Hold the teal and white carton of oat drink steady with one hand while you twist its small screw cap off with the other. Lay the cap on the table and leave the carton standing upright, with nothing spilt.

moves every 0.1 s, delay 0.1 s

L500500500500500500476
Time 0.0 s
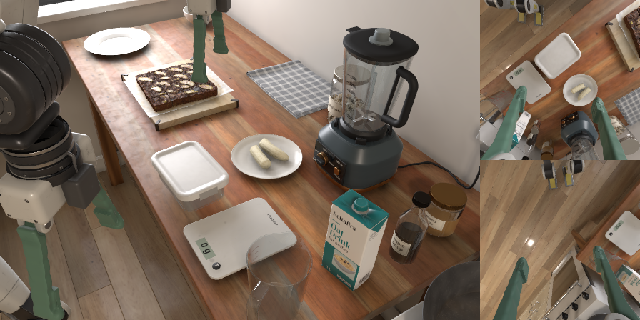C538 R451609337500600500529500596124e396499293 L484607466500600500528500596124e428511513

L503501497499501499500
L507503493497502498500
L514507487495503496500
L522512480492505493500
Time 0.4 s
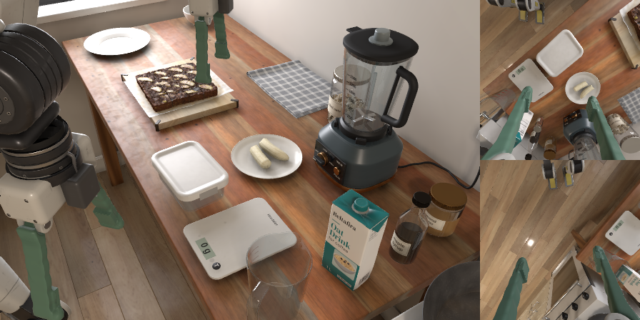C538 R451609337500600500529500596124e396499293 L485608465501600498529502596105e429512513

L528515472490508490500
L533517467488509488500
L537517464487509486500
L538518464486509485500
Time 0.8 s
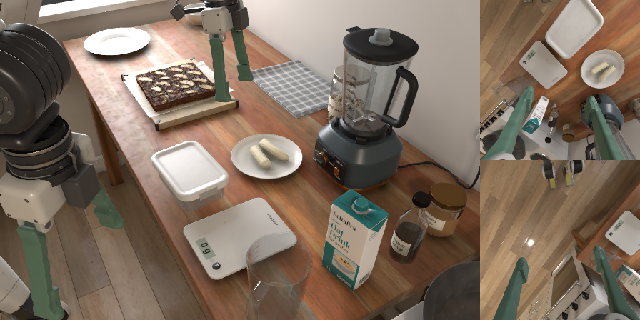C538 R451609337500600500529500596124e396499293 L497614454513598484540510591100e433518516

L538517464487509484500
L537517465487509484500
L537517464488508484500
L537517464488508483500
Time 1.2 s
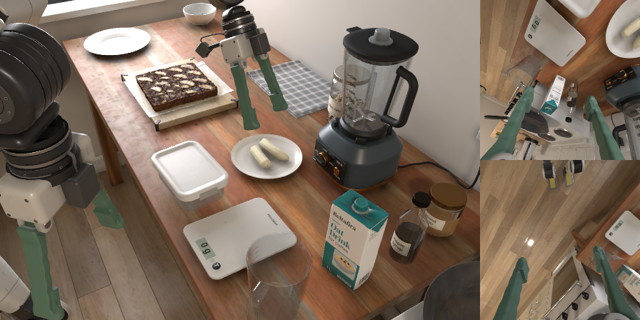C538 R451609337500600500529500596124e396499293 L515623436532586461557516581100e439529518

L537517464488508482500
L537517465489507482500
L537517465489506482500
L537517465489506481500
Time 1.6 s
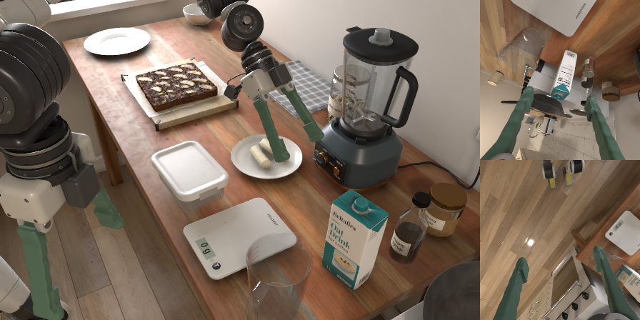C538 R451609337500600500529500596124e396499293 L529629423544572446568512573100e448541515

L535515468490506482500
L530513472492504484500
L523510478493503487500
L515506485495502491500
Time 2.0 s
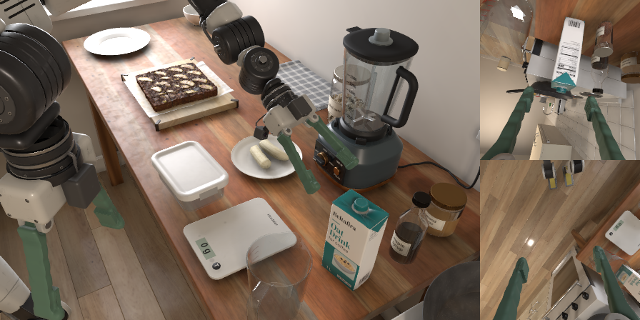C538 R451609337500600500529500596124e396499293 L545637408556550433576503565100e457554507

L508503491497501495500
hold
hold
L500500500
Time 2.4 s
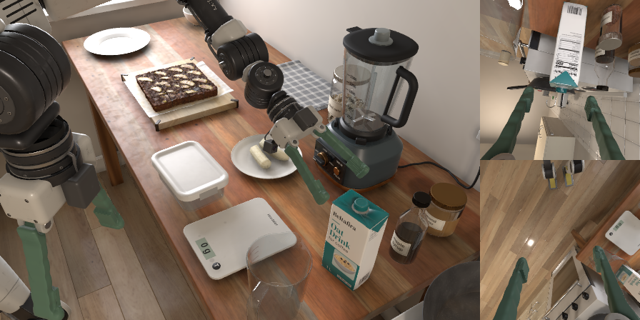C538 R451609337500600500529500596124e396499293 L549638405558544431577500564100e460560504

L501505498
L503510496
L507518492
L509526489
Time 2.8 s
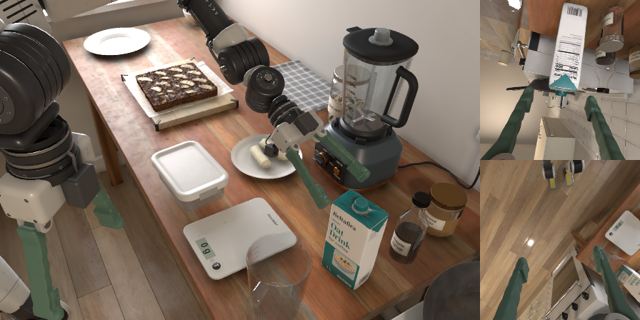C538 R451609337500600500529500596124e396499293 L550641403558544431577500564100e461562502

L511533487
L513536485
L512534486
L510528488
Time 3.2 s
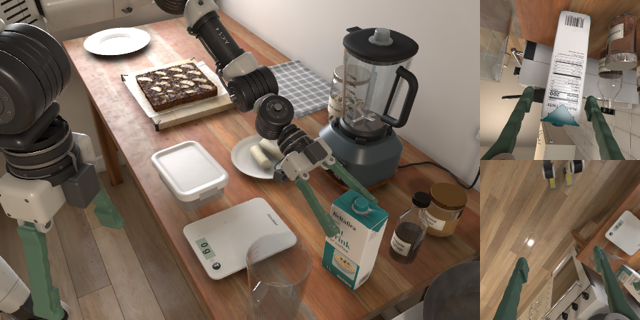C538 R451609337500600500529500596124e396499293 L554654398557544431577501564100e466571493

L507520492
L504513495
L502506498
hold
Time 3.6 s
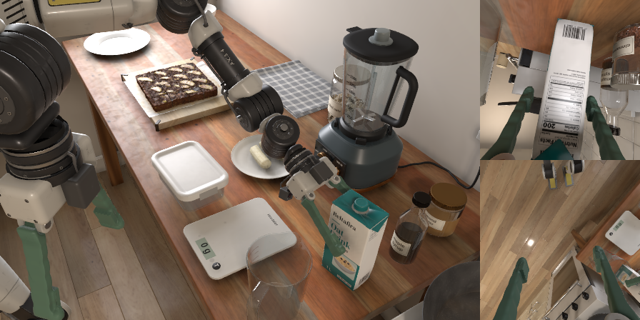C538 R451609337500600500529500596124e396499293 L557664394557544431577501564100e468580485

hold
L500499500
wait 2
R500500500500500500460 L500500500500500500460
R500500500500500500460 L500500500500500500460
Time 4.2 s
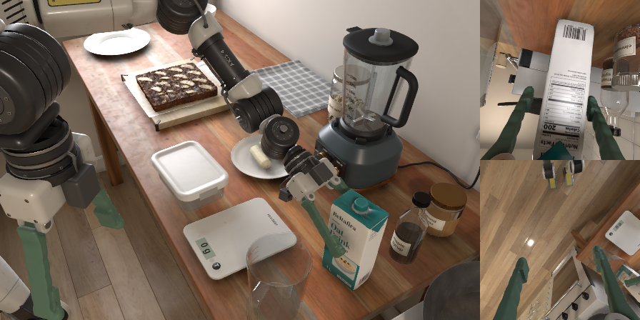C538 R451609337500600500529500596124e396499293 L558663394558544431577500564100e468580485

R500500500500500500460 L500500500500500500460
R500500500500500500460 L500500500500500500461
R500500500500500500460
R500500500500500500460
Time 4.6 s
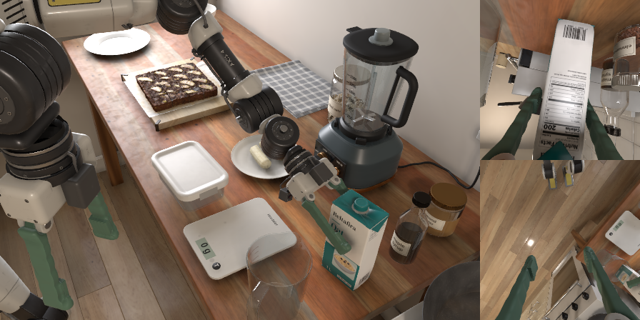C538 R451609337500600500529500596084e396499293 L558663394558544431577500564063e468580485

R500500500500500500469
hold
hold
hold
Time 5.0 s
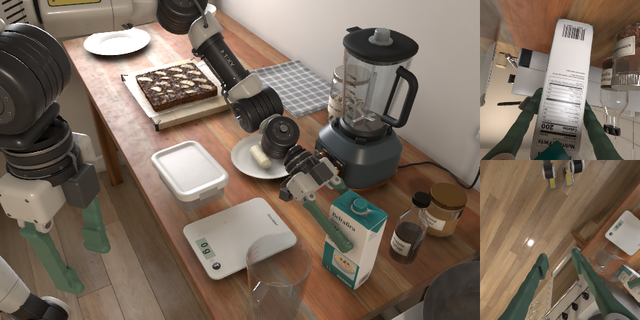C538 R451609337500600500529500596046e396499293 L558663394558544431577500564059e468580485

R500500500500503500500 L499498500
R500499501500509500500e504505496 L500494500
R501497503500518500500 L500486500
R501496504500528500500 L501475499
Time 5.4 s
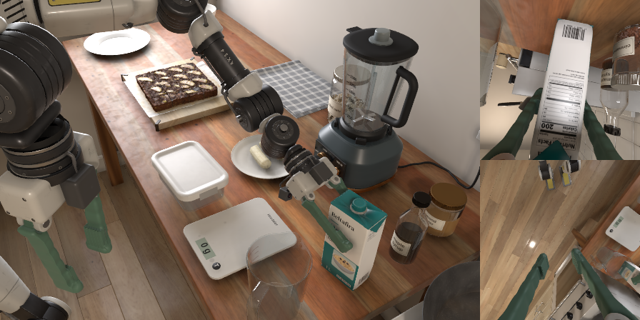C538 R451609338500600500535500594046e396500292 L557663394557544431577500564059e468579485

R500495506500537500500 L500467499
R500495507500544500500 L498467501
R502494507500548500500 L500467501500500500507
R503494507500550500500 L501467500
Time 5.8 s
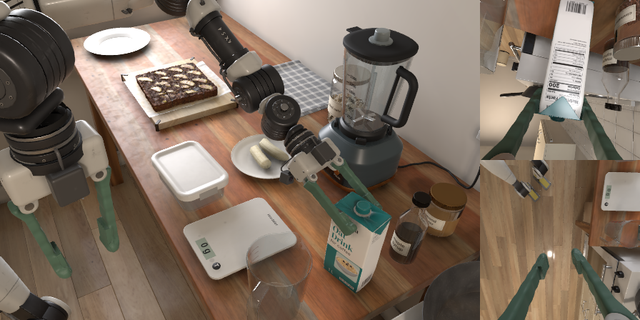C538 R452606340500600500583500556046e399503291 L558648394558543431576500564061e467571489

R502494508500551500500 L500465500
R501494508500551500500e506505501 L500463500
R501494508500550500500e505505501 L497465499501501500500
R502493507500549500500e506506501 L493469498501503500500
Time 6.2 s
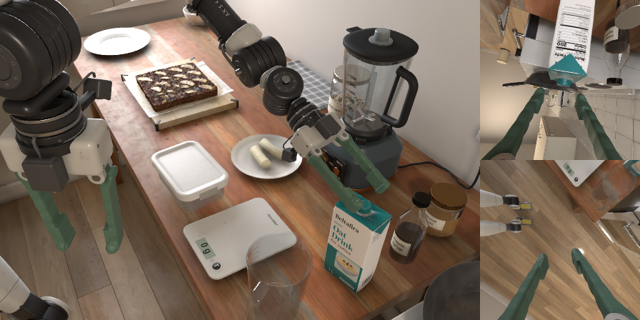C538 R453603344500600500598500482046e402506291 L558633394558543431577500564060e465561493

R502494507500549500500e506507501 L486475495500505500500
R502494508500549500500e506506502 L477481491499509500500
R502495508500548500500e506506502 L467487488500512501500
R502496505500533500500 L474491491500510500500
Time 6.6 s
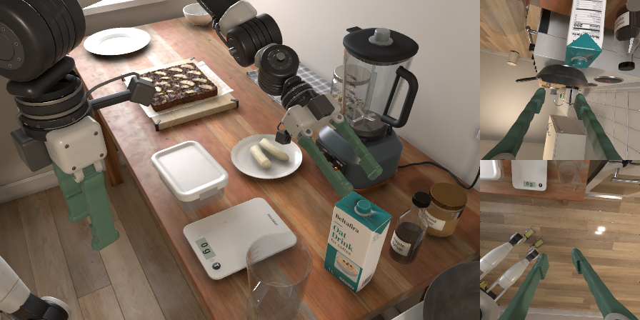C538 R453601347500600500561500420046e405509292 L549623391551544426583500556057e463554497

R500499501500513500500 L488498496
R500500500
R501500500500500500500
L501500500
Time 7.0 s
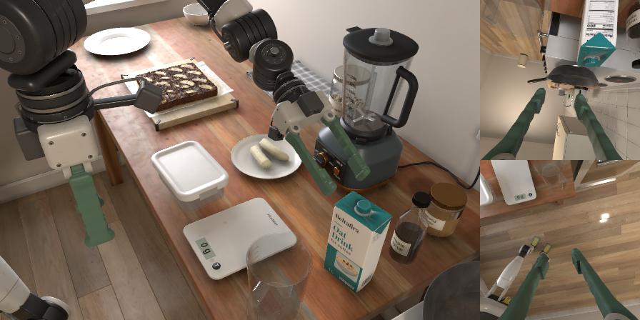C538 R454600348500600500543500410046e406510292 L544622389546544423586500551057e461552499

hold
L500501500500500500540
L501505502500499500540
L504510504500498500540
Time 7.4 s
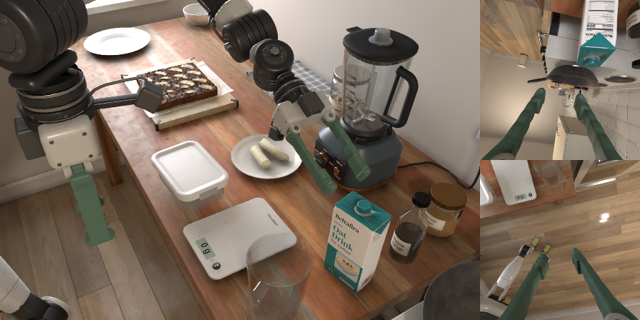C538 R454600348500600500543500410046e406510292 L545622389546544423586500551060e462552498

L507518508500496500534
L510526511500494500500
L513533515500492500500
L514536515500492500500
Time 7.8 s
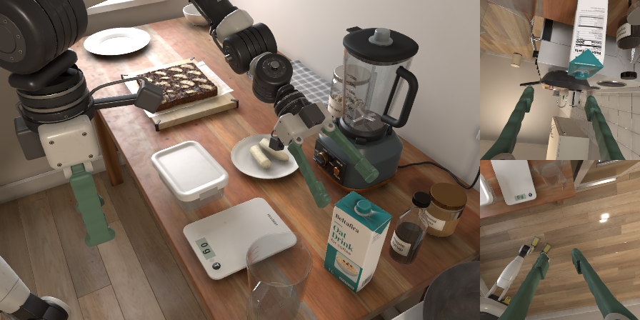C538 R454600348500600500543500410046e406510292 L548631393551544426582500557100e462556498

L514537512500493500500
L514535507500494500500
L512533500500496500500
L511530495
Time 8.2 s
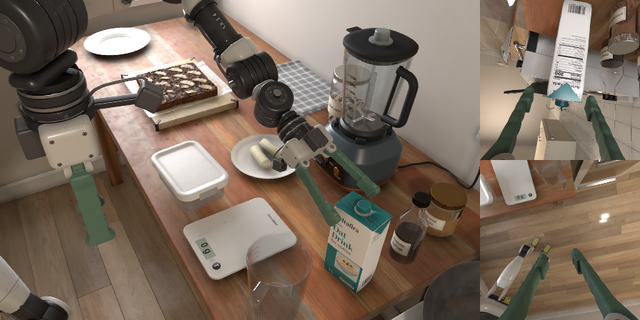C538 R454600348500600500543500410046e406510292 L553645398557544431577500564100e465566495

L509526492500499500500
L507522492
L505515493
L503509496
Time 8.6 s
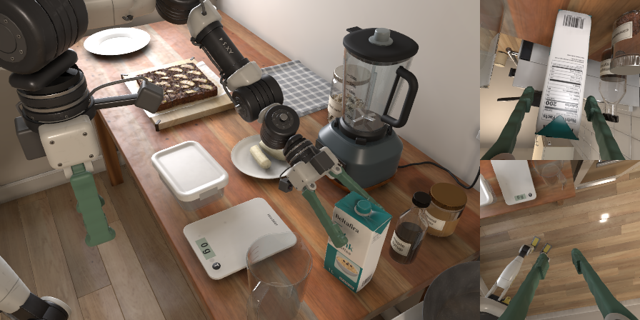C538 R454600348500600500543500410046e406510293 L558658394558544432576501565100e467575488

L502504499
hold
L500500500
hold
L500500500500500500460
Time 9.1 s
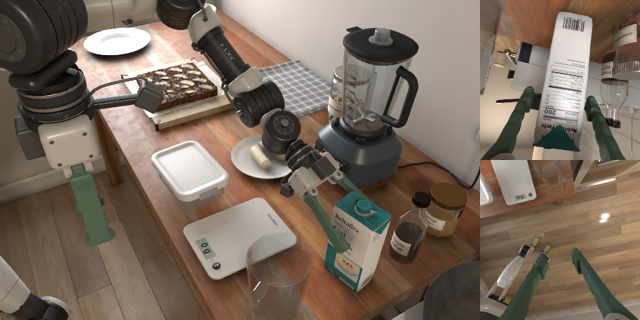C538 R454600348500600500543500410046e406510292 L558659394559544432576500565100e468577486

L500500500500500500460
L500500500500500500460
L500500500500500500468
hold
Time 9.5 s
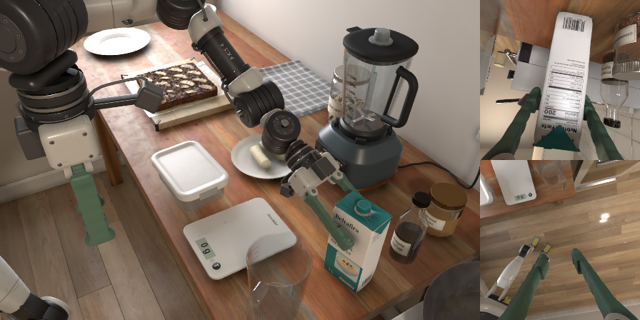C538 R454600348500600500543500410046e406510292 L558659394559544432576500565068e468577486

hold
hold
hold
hold
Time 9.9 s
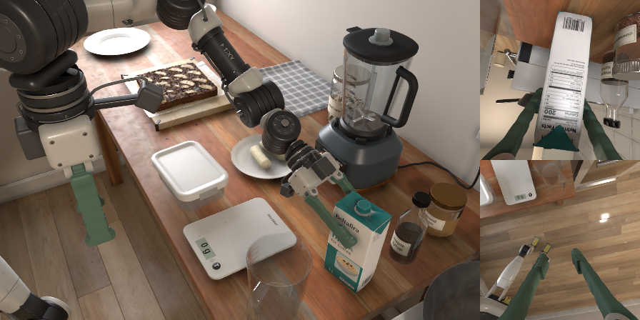C538 R454600348500600500543500410046e406510292 L559659394559544432576501565059e468577486

hold
R501500500500504500500 L500496500
R502499501500510500500 L500490500
R503498502500517500500e498495505 L500480500
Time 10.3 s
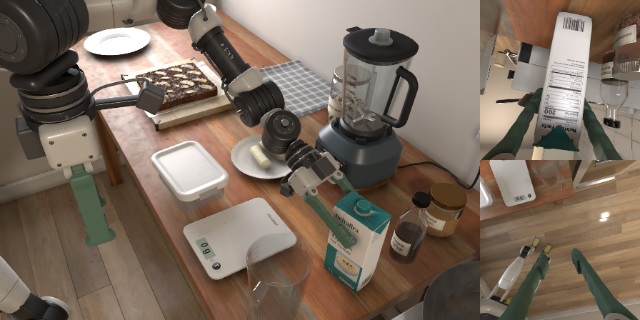C538 R454600348500600500541500409046e406510293 L558659394559544432576500565059e468577486

R503497503500523500500 L501469499
R504496503500529500500e501500505 L499462500
R505497503500534500500e500499506 L499460501
R506496503500536500500e499496508 L500459500
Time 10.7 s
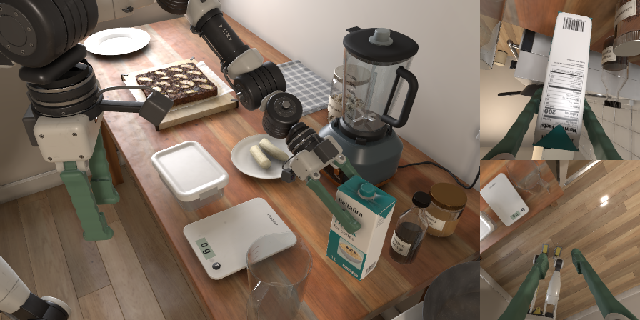C538 R456599349500600500501500400046e406510295 L558647394559544432576500566059e467570489

R506496503500536500500e501498507 L500459500
R506497504500535500500e500497508 L499460500
R505496504500535500500e500498507 L497462499
R505496503500536499500e502501506 L490465500500502499500
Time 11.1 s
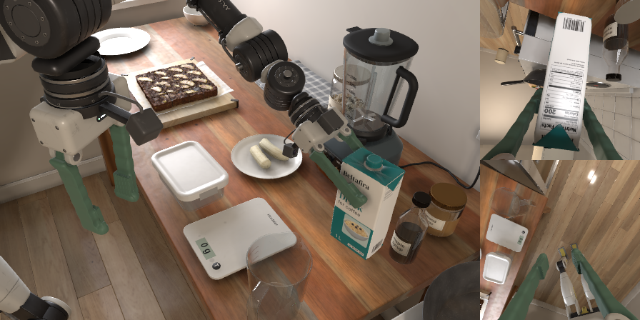C538 R459597351499600500450500414046e406508299 L558630394559544432576500566059e465559493

R506496503500536499500e501499507 L481472501500504499500
R506496503500535500500e501499508 L468479501499506500500
R506496504500535500500e500498509 L458485501499508500500
R505497504500536500500e501498509 L449491500500510500500
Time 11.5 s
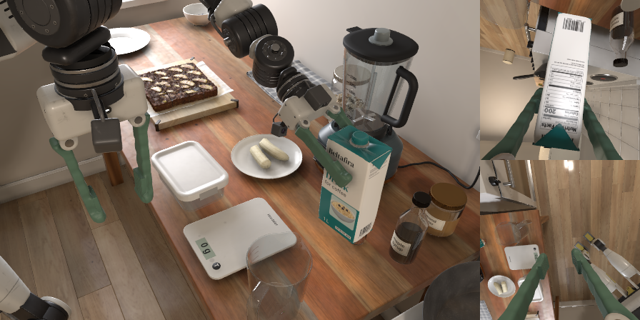C538 R462596352500600500412500452046e407508302 L548620394554544428580500560059e461551500

R506495504500536500500e502500508 L445492496500512499500
R506496503500536500500e501499509 L444493492500513500500
R506497503500535500500e500499509 L444496489500513500500
R506496503500535500500e498497509 L445494484499513500500
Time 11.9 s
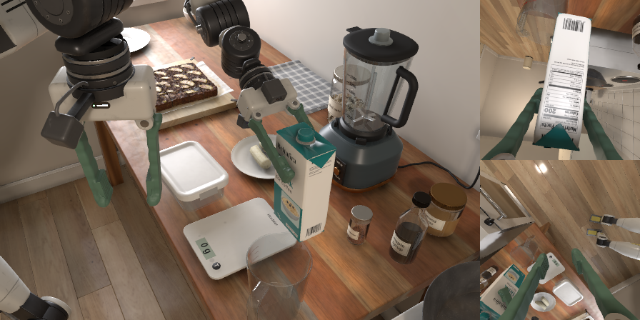C538 R465594354500600500400500505046e407507306 L525617392541544420589500546059e454548509

R506497503500536500500e500499509 L445496481499513500500
R506496503500536499500e500498509 L448495477499513500500
R506496503500536500500e502501508 L450497473500513500500
R506496503500535500500e503502509 L453497469500513500500
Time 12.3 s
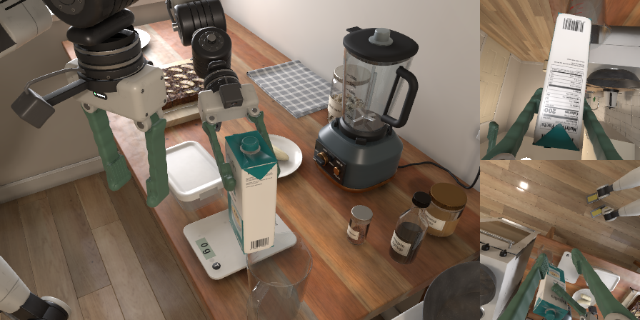C538 R468592355500600500417500556046e407507310 L502616383526544414596500529059e452547512

R506497503500535500500e504504508 L455498466500513500500
R505497503500532500500e507508505 L457499464500512500500
R505497503500527500500e508511503 L460499463500511500500
R504498501500519500500e507509503 L465498464500510500500
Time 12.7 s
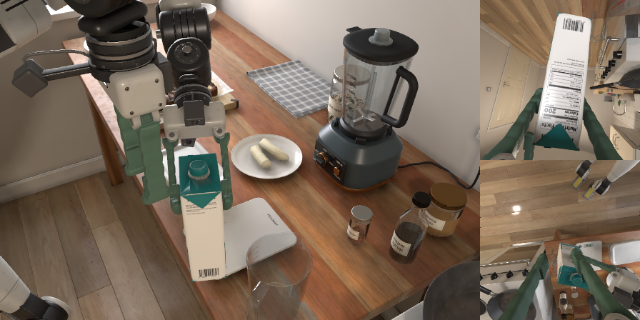C538 R470591357500600500454500589046e409509314 L483616367510544411599500511059e457545504

R502499501500511500500e504506501 L472498469500509500500e512502474
R500499500500505500500 L481498478500506500500e509509484
L488498487500504500500
L494498495
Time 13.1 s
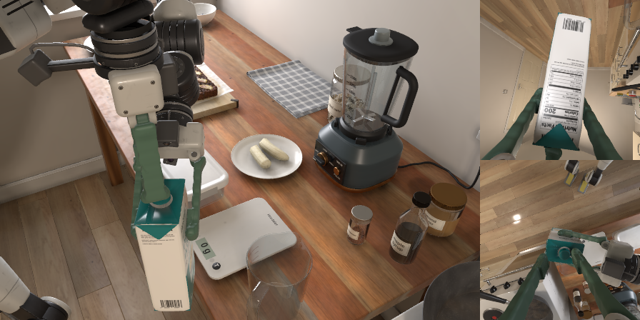C538 R471590357500600500468500595046e412511314 L472616355499544410600500499059e462546493

hold
hold
hold
R500502501
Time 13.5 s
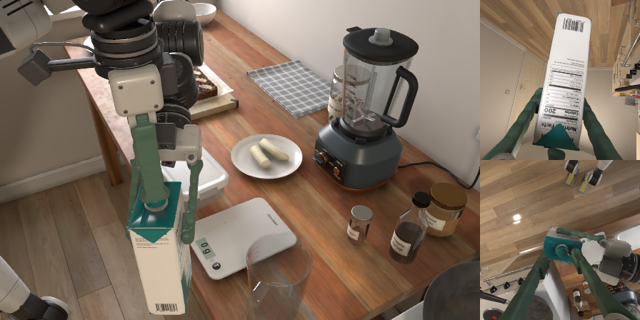C538 R471591357500600500468500595046e412511314 L471616354498544410600500498059e463546492

R500506501
R499511502e501503498
R500514502e500502497
R500516502e501503496
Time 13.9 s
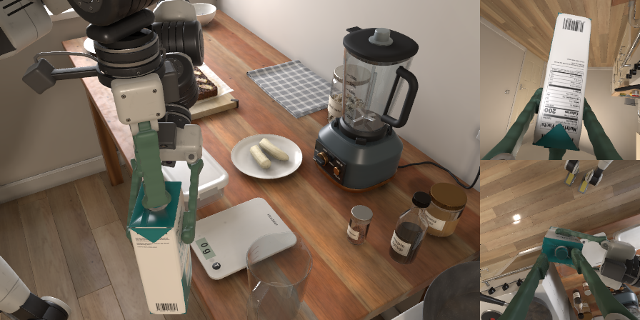C538 R471594357500600500468500595046e412512314 L471616354498544410600500498059e463546492

R500515501e502503496
R499512501e502503496
R500507501500501499500
hold
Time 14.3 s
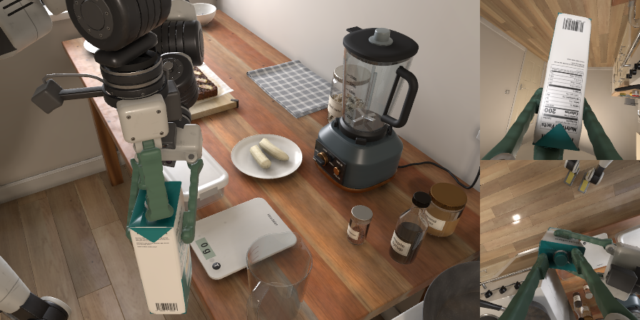C538 R471600358500600500468500595046e413513313 L471616354498544410600500498059e463546492

R499501500500500500500
hold
hold
R500499501500500500460
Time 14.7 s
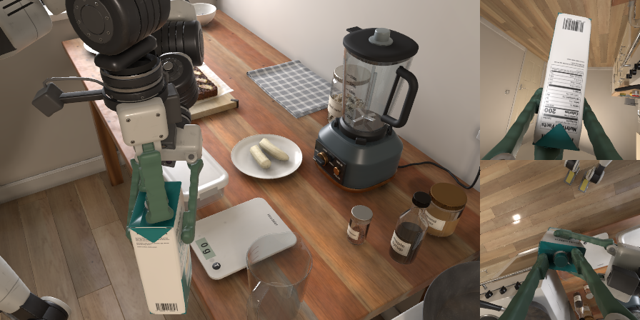C538 R471601358500600500469500595046e413514312 L471616354498544410600500498059e463546492

R500499501500500500460
R499500500500500500460
R499500500500500500467
hold
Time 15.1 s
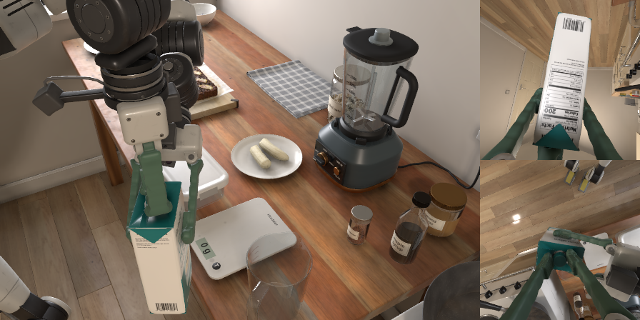C538 R471601358500600500469500595026e413514312 L471616354498544410600500498059e463546492

hold
hold
hold
R499500500500499500500
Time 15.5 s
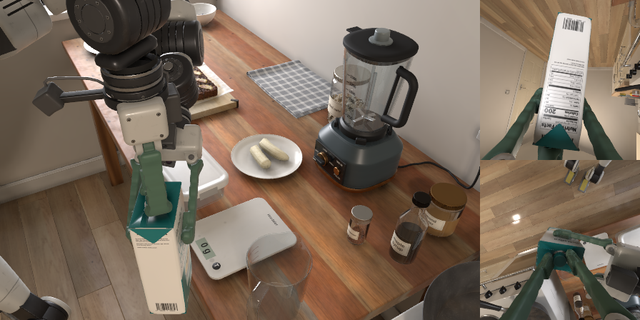C538 R471601358500600500469500595025e413514312 L471616354498544410600500498059e463546492

R499500499500493500500
R499500499500484500500
R500499500500472500500e499499501 L499498501499501500497
R500499501499461500500e500501502
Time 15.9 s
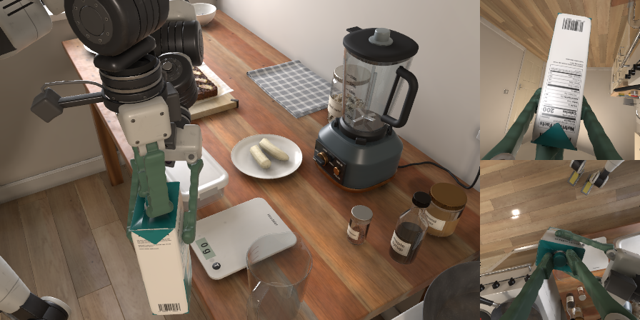C538 R471601358500600500454500589025e413513312 L471616354499544410600500499059e463546492

R500499501499457500500
R500499500500457500500e499498500
R500499500500458500500e500500498
R500500500500459500500
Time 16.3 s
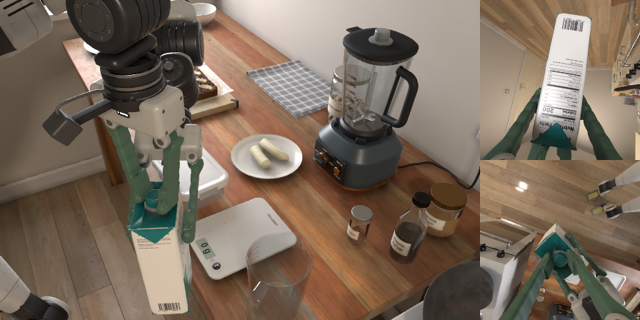C538 R471600358500600500411500545025e413513313 L471616354498544410600500498059e463547492

R500500500501459500500e499499498
R500499501501459499500e501502496 L499498500
R500499501501459499500
R500499501501459499500e500500498
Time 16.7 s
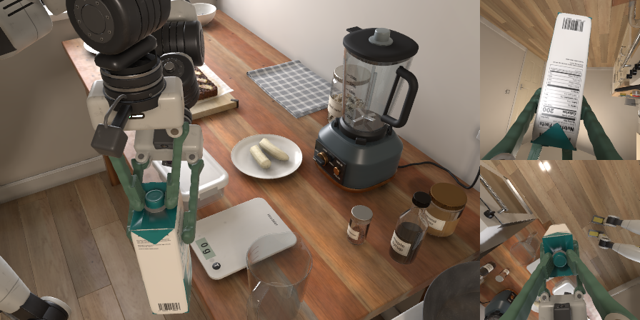C538 R471601358500600500401500485025e413513313 L471616354498544410600500498059e463547492

R500499501501459499500e501501497
R500499501501459500500e501502497
R500499501501459500500e502502497
R500500501501459500500
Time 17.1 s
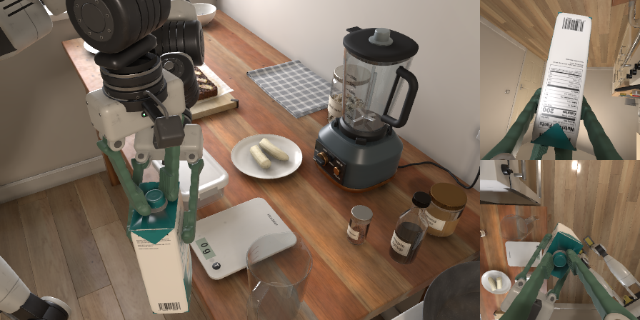C538 R471600358500600499423499436025e413513313 L471616354498544410600500498058e463547492

R500499501501459500500e501502497
R500499501501459500500
R500499501502459500500e501501496
R500499501502459500500e502503495
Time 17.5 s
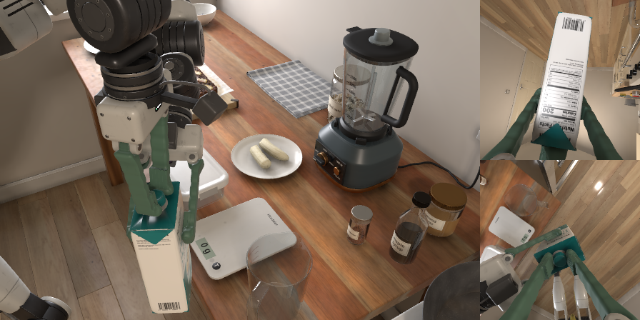C538 R471600358500600499482499402025e413513313 L471616354498544410600500498058e463547492

R500500501501459500500
R500500501501459500500e501501498
R500499502501459501500e502504496
R500499501501459501500e502504497
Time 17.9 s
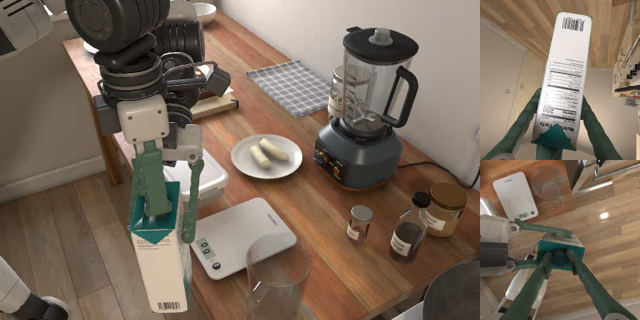C538 R471600358500600499543499410025e413513313 L471616354498544410600501498058e463547492

R500500501501459501500
R499499501501459501500e500501498
R499499501501459501500e502503497
R499499501501459501500e502502498
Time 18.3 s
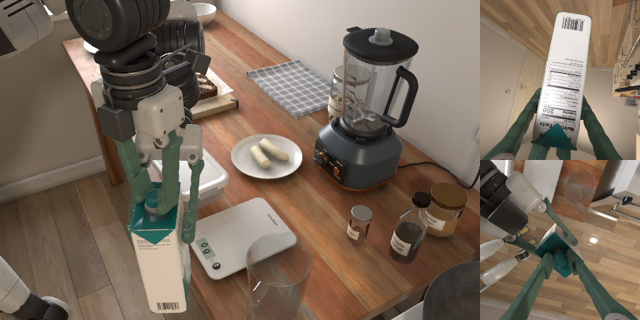C538 R471600358500600499583499445025e413514313 L471616354498544410600501498058e463547492

R500499501501459501500
R499500501501459501500e501501500
R499499501501459501500e502503500
R499499501501458501500e502503500
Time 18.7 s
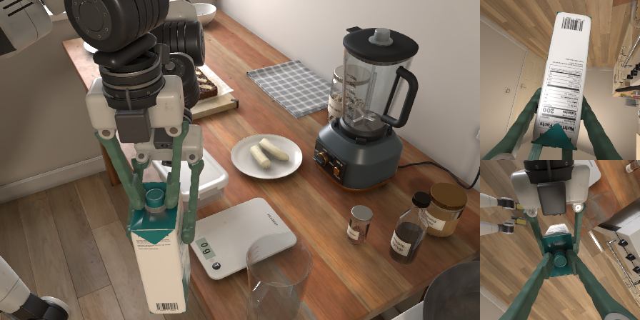C538 R471600358501600499599499511025e413514312 L471616354497544410600501498058e463547492

R499499501500462501500e502502501
R499500501500472501500
R500499500500484501500
R500495500500493500500
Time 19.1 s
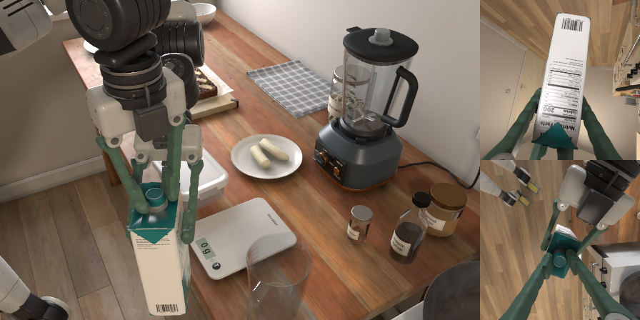C538 R471600358500600500584500554025e414514312 L471615354498543410600500498059e463547492

R499493500e500500500
R499496500
hold
hold
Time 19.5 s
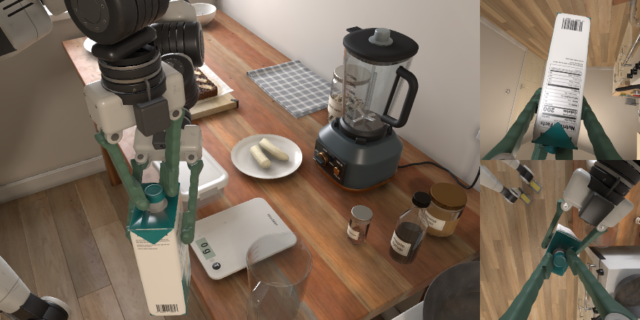C538 R471598358500600500580500559025e413514313 L471616354498543410600500498058e463547492

hold
R499496501
R499493500500502500500
R498491501501507499500e495493500
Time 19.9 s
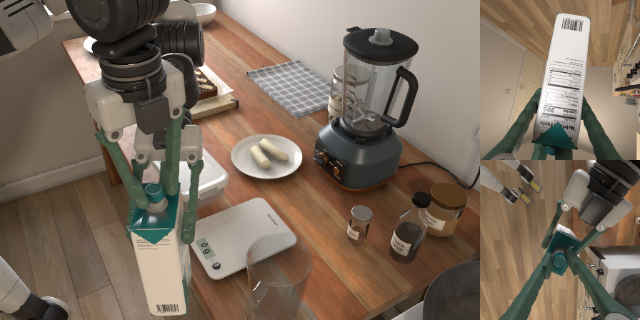C538 R471598358500600500580500559025e413514313 L471616354498543410600500498058e463547492

R497491502501514498500e493491495 L501498502500499500500
R495495503502524496500e496496485 L505498507500498500500
R494499504504533494500 L509498513500497500500
R494504505506537494500 L515499519500495500500
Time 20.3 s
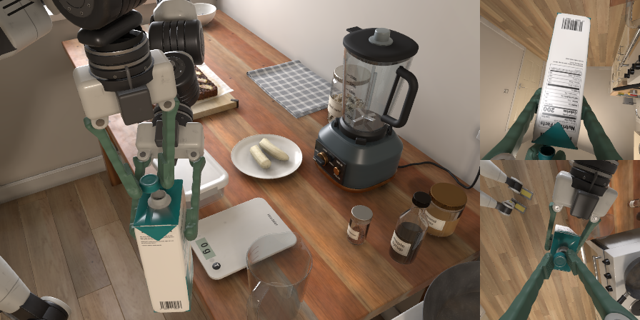C538 R470595359505600501594495534025e411511310 L473616356500544410600500500058e463547493

R494507505507538495500 L520498523500494500500
R494508505507537496500 L522499525500494500500
R494508505508537496500 L525498527500493500500
R494508505509537496500 L528498529500492500500
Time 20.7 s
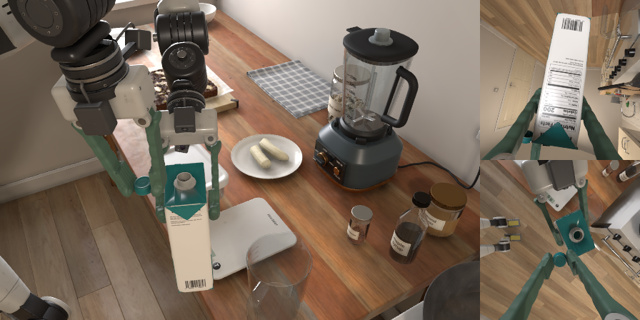C538 R467598361514599506597487478025e413516299 L481616366508544410600500509058e459547501

R494511505510537496500 L533498530500490500500
R496516506510538496500 L538499531500489500500
R501525507510533497500e506514493 L544499531500488500500
R506533507508524498500e504508499 L547500529499488500500
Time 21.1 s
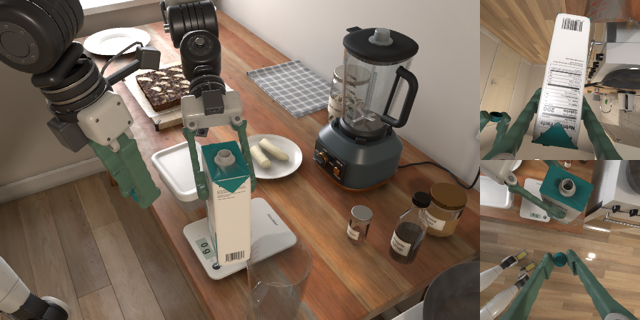C538 R465603363524597509574488433025e415523292 L494616378519544412598500522058e454548510

R510541507506516499500e505506505 L549500525500488499500
R514547506504509499500e511516507 L550502521500488500500
R517549505503505499500 L552501516500487500500
R518550505502504499500 L553503513500487500500
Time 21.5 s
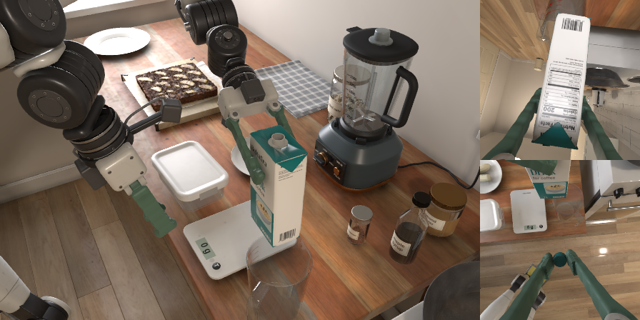C538 R470620366528596510553493415025e418528294 L516616389535544417592500539058e452550513

R517551506502504499500 L554502509500488499500
R517550506502505499500 L554502506500488500500
R517550506502505499500 L552503502500489500500
R517550506502504499500 L547505499500490499500
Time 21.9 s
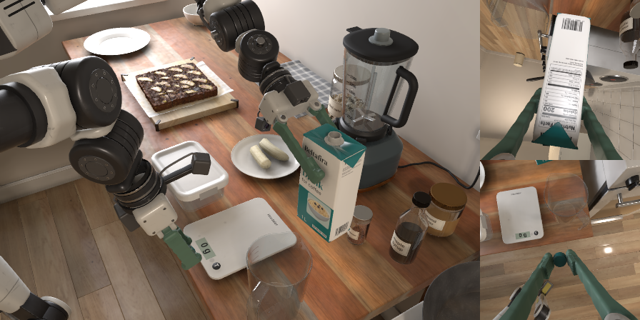C538 R479645369529595511546496411025e426544297 L543619394551544426582500557058e457551506

R517550505502504499500 L538511499500491499500
R517550506502504499500 L527517499500494500500
R517550507502504499500 L515524500500496500500
R517549506501504499500e504545513 L505528499
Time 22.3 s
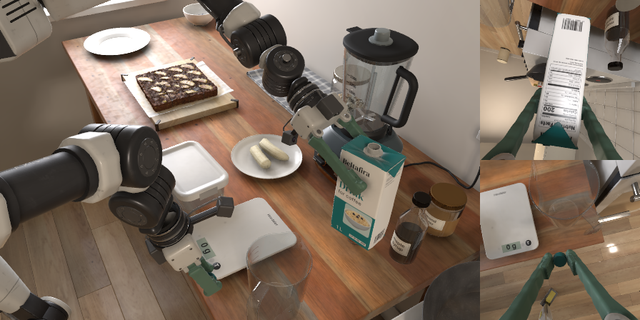C538 R486667372530595512540499408025e430560303 L558626394558544432576500565058e463556496

R515546505501504499500e502546513 L499532499
R513541504501504499500 L498533499
R511531503 L499532500
R507522503501501499500 L499533501
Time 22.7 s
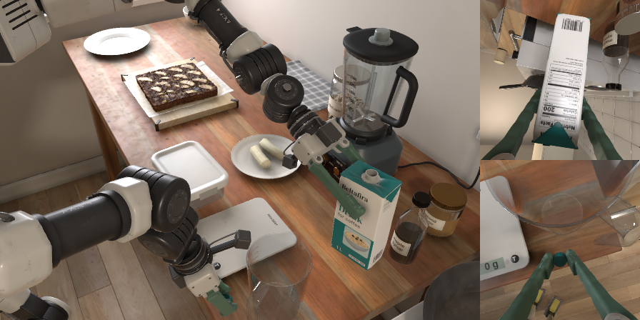C538 R493686374531594511535500406025e431579309 L559641394559544432575500566058e466565492

R504513502 L498531500
R502507501 L498529500
L499523500
L499518500
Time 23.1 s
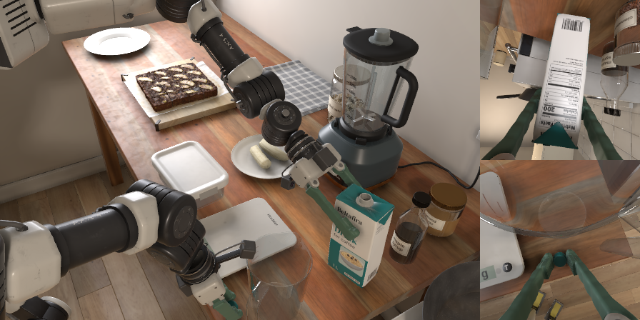C538 R495692375532594512534501406025e431584312 L559655394559544432575500566058e467574489

L499510500
L499505501
L499503501
hold
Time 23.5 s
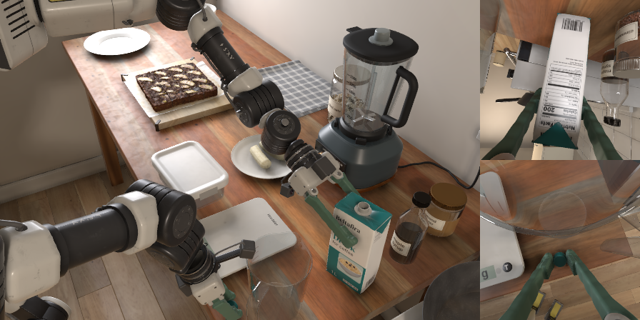C538 R494692375532594512534501406025e431584312 L559659394559543432575500566058e468578487

hold
R500501500500501500521 L499504501500500500540
L499504501500500500540
L499504501501500500540
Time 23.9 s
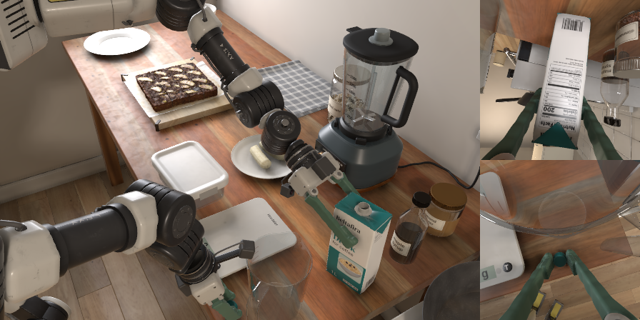C538 R494692375532594512534501406025e431584312 L559659393559543432575500566058e468578487

L500502501500500500539
L500500500500500500500
R502502496 L500501500
hold
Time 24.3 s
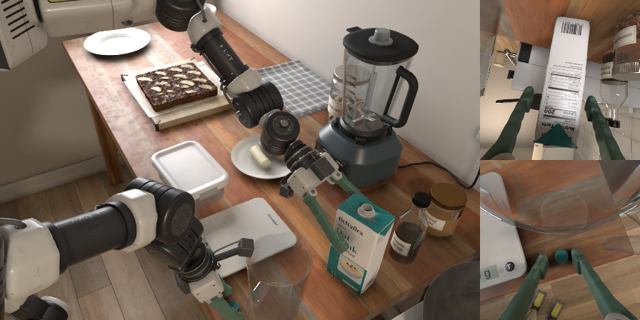C538 R494691376532594512534501406046e431584313 L558659394559543432575500566100e468579487

hold
R501501497
R500497497 L498499503
R498492497 L495498506
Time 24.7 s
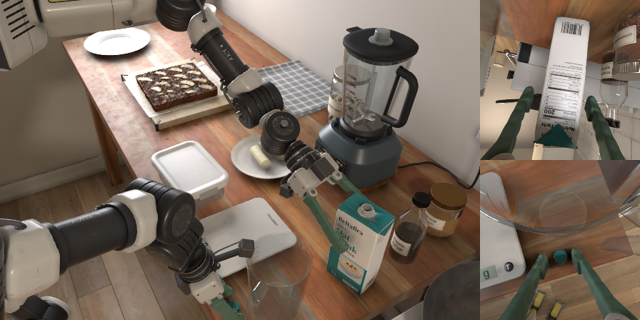C538 R494691375532594512533500406046e431584313 L558660394559544432575500566100e468579487

R494481498 L491495511
R491473497 L487494515
R489466497 L482491520
R487464496 L479489523
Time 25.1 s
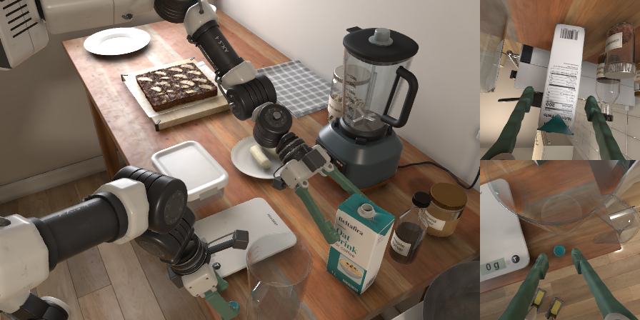C538 R491682373532594512533500406046e431579308 L554657399559544432575500566100e466576493

R488465496 L478485525
R490470497 L478484526
R493479498 L480485525
R496487499 L482487521
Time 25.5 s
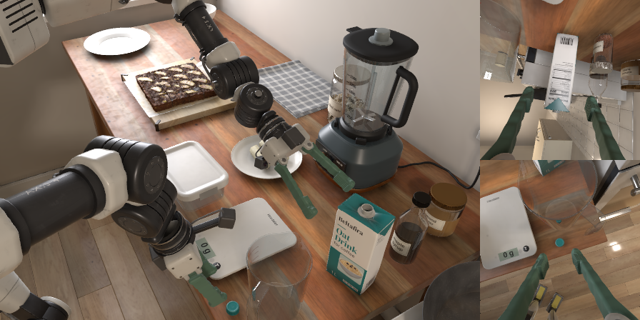C538 R486668372532594512533501406046e431569302 L544651410560543433575500566100e459570506

R499494499 L487491515
L492494509
L497497504
hold
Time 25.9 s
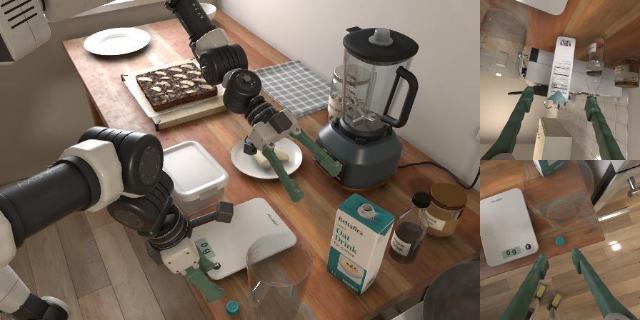C538 R486666372532594512533501406046e430567301 L539647416559544432575500566100e454567515

hold
L500500500
hold
hold
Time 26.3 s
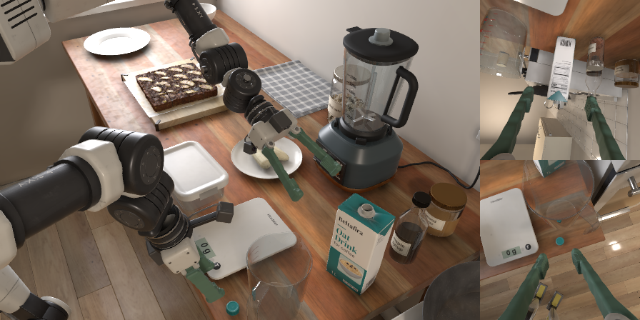C538 R486666372532594512533501406046e430567301 L539647416559544432575500566100e453567515

hold
hold
hold
hold
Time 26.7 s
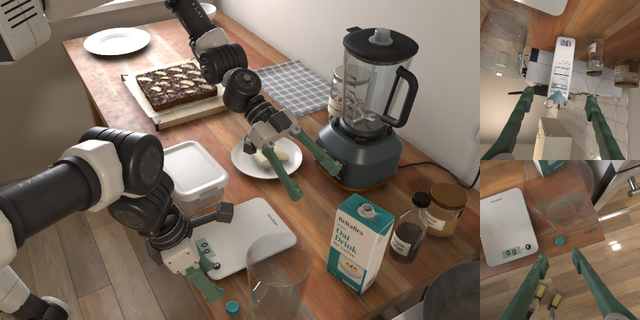C538 R486666372532594512533501406046e430567301 L539647416559544432575500566100e453567515

done
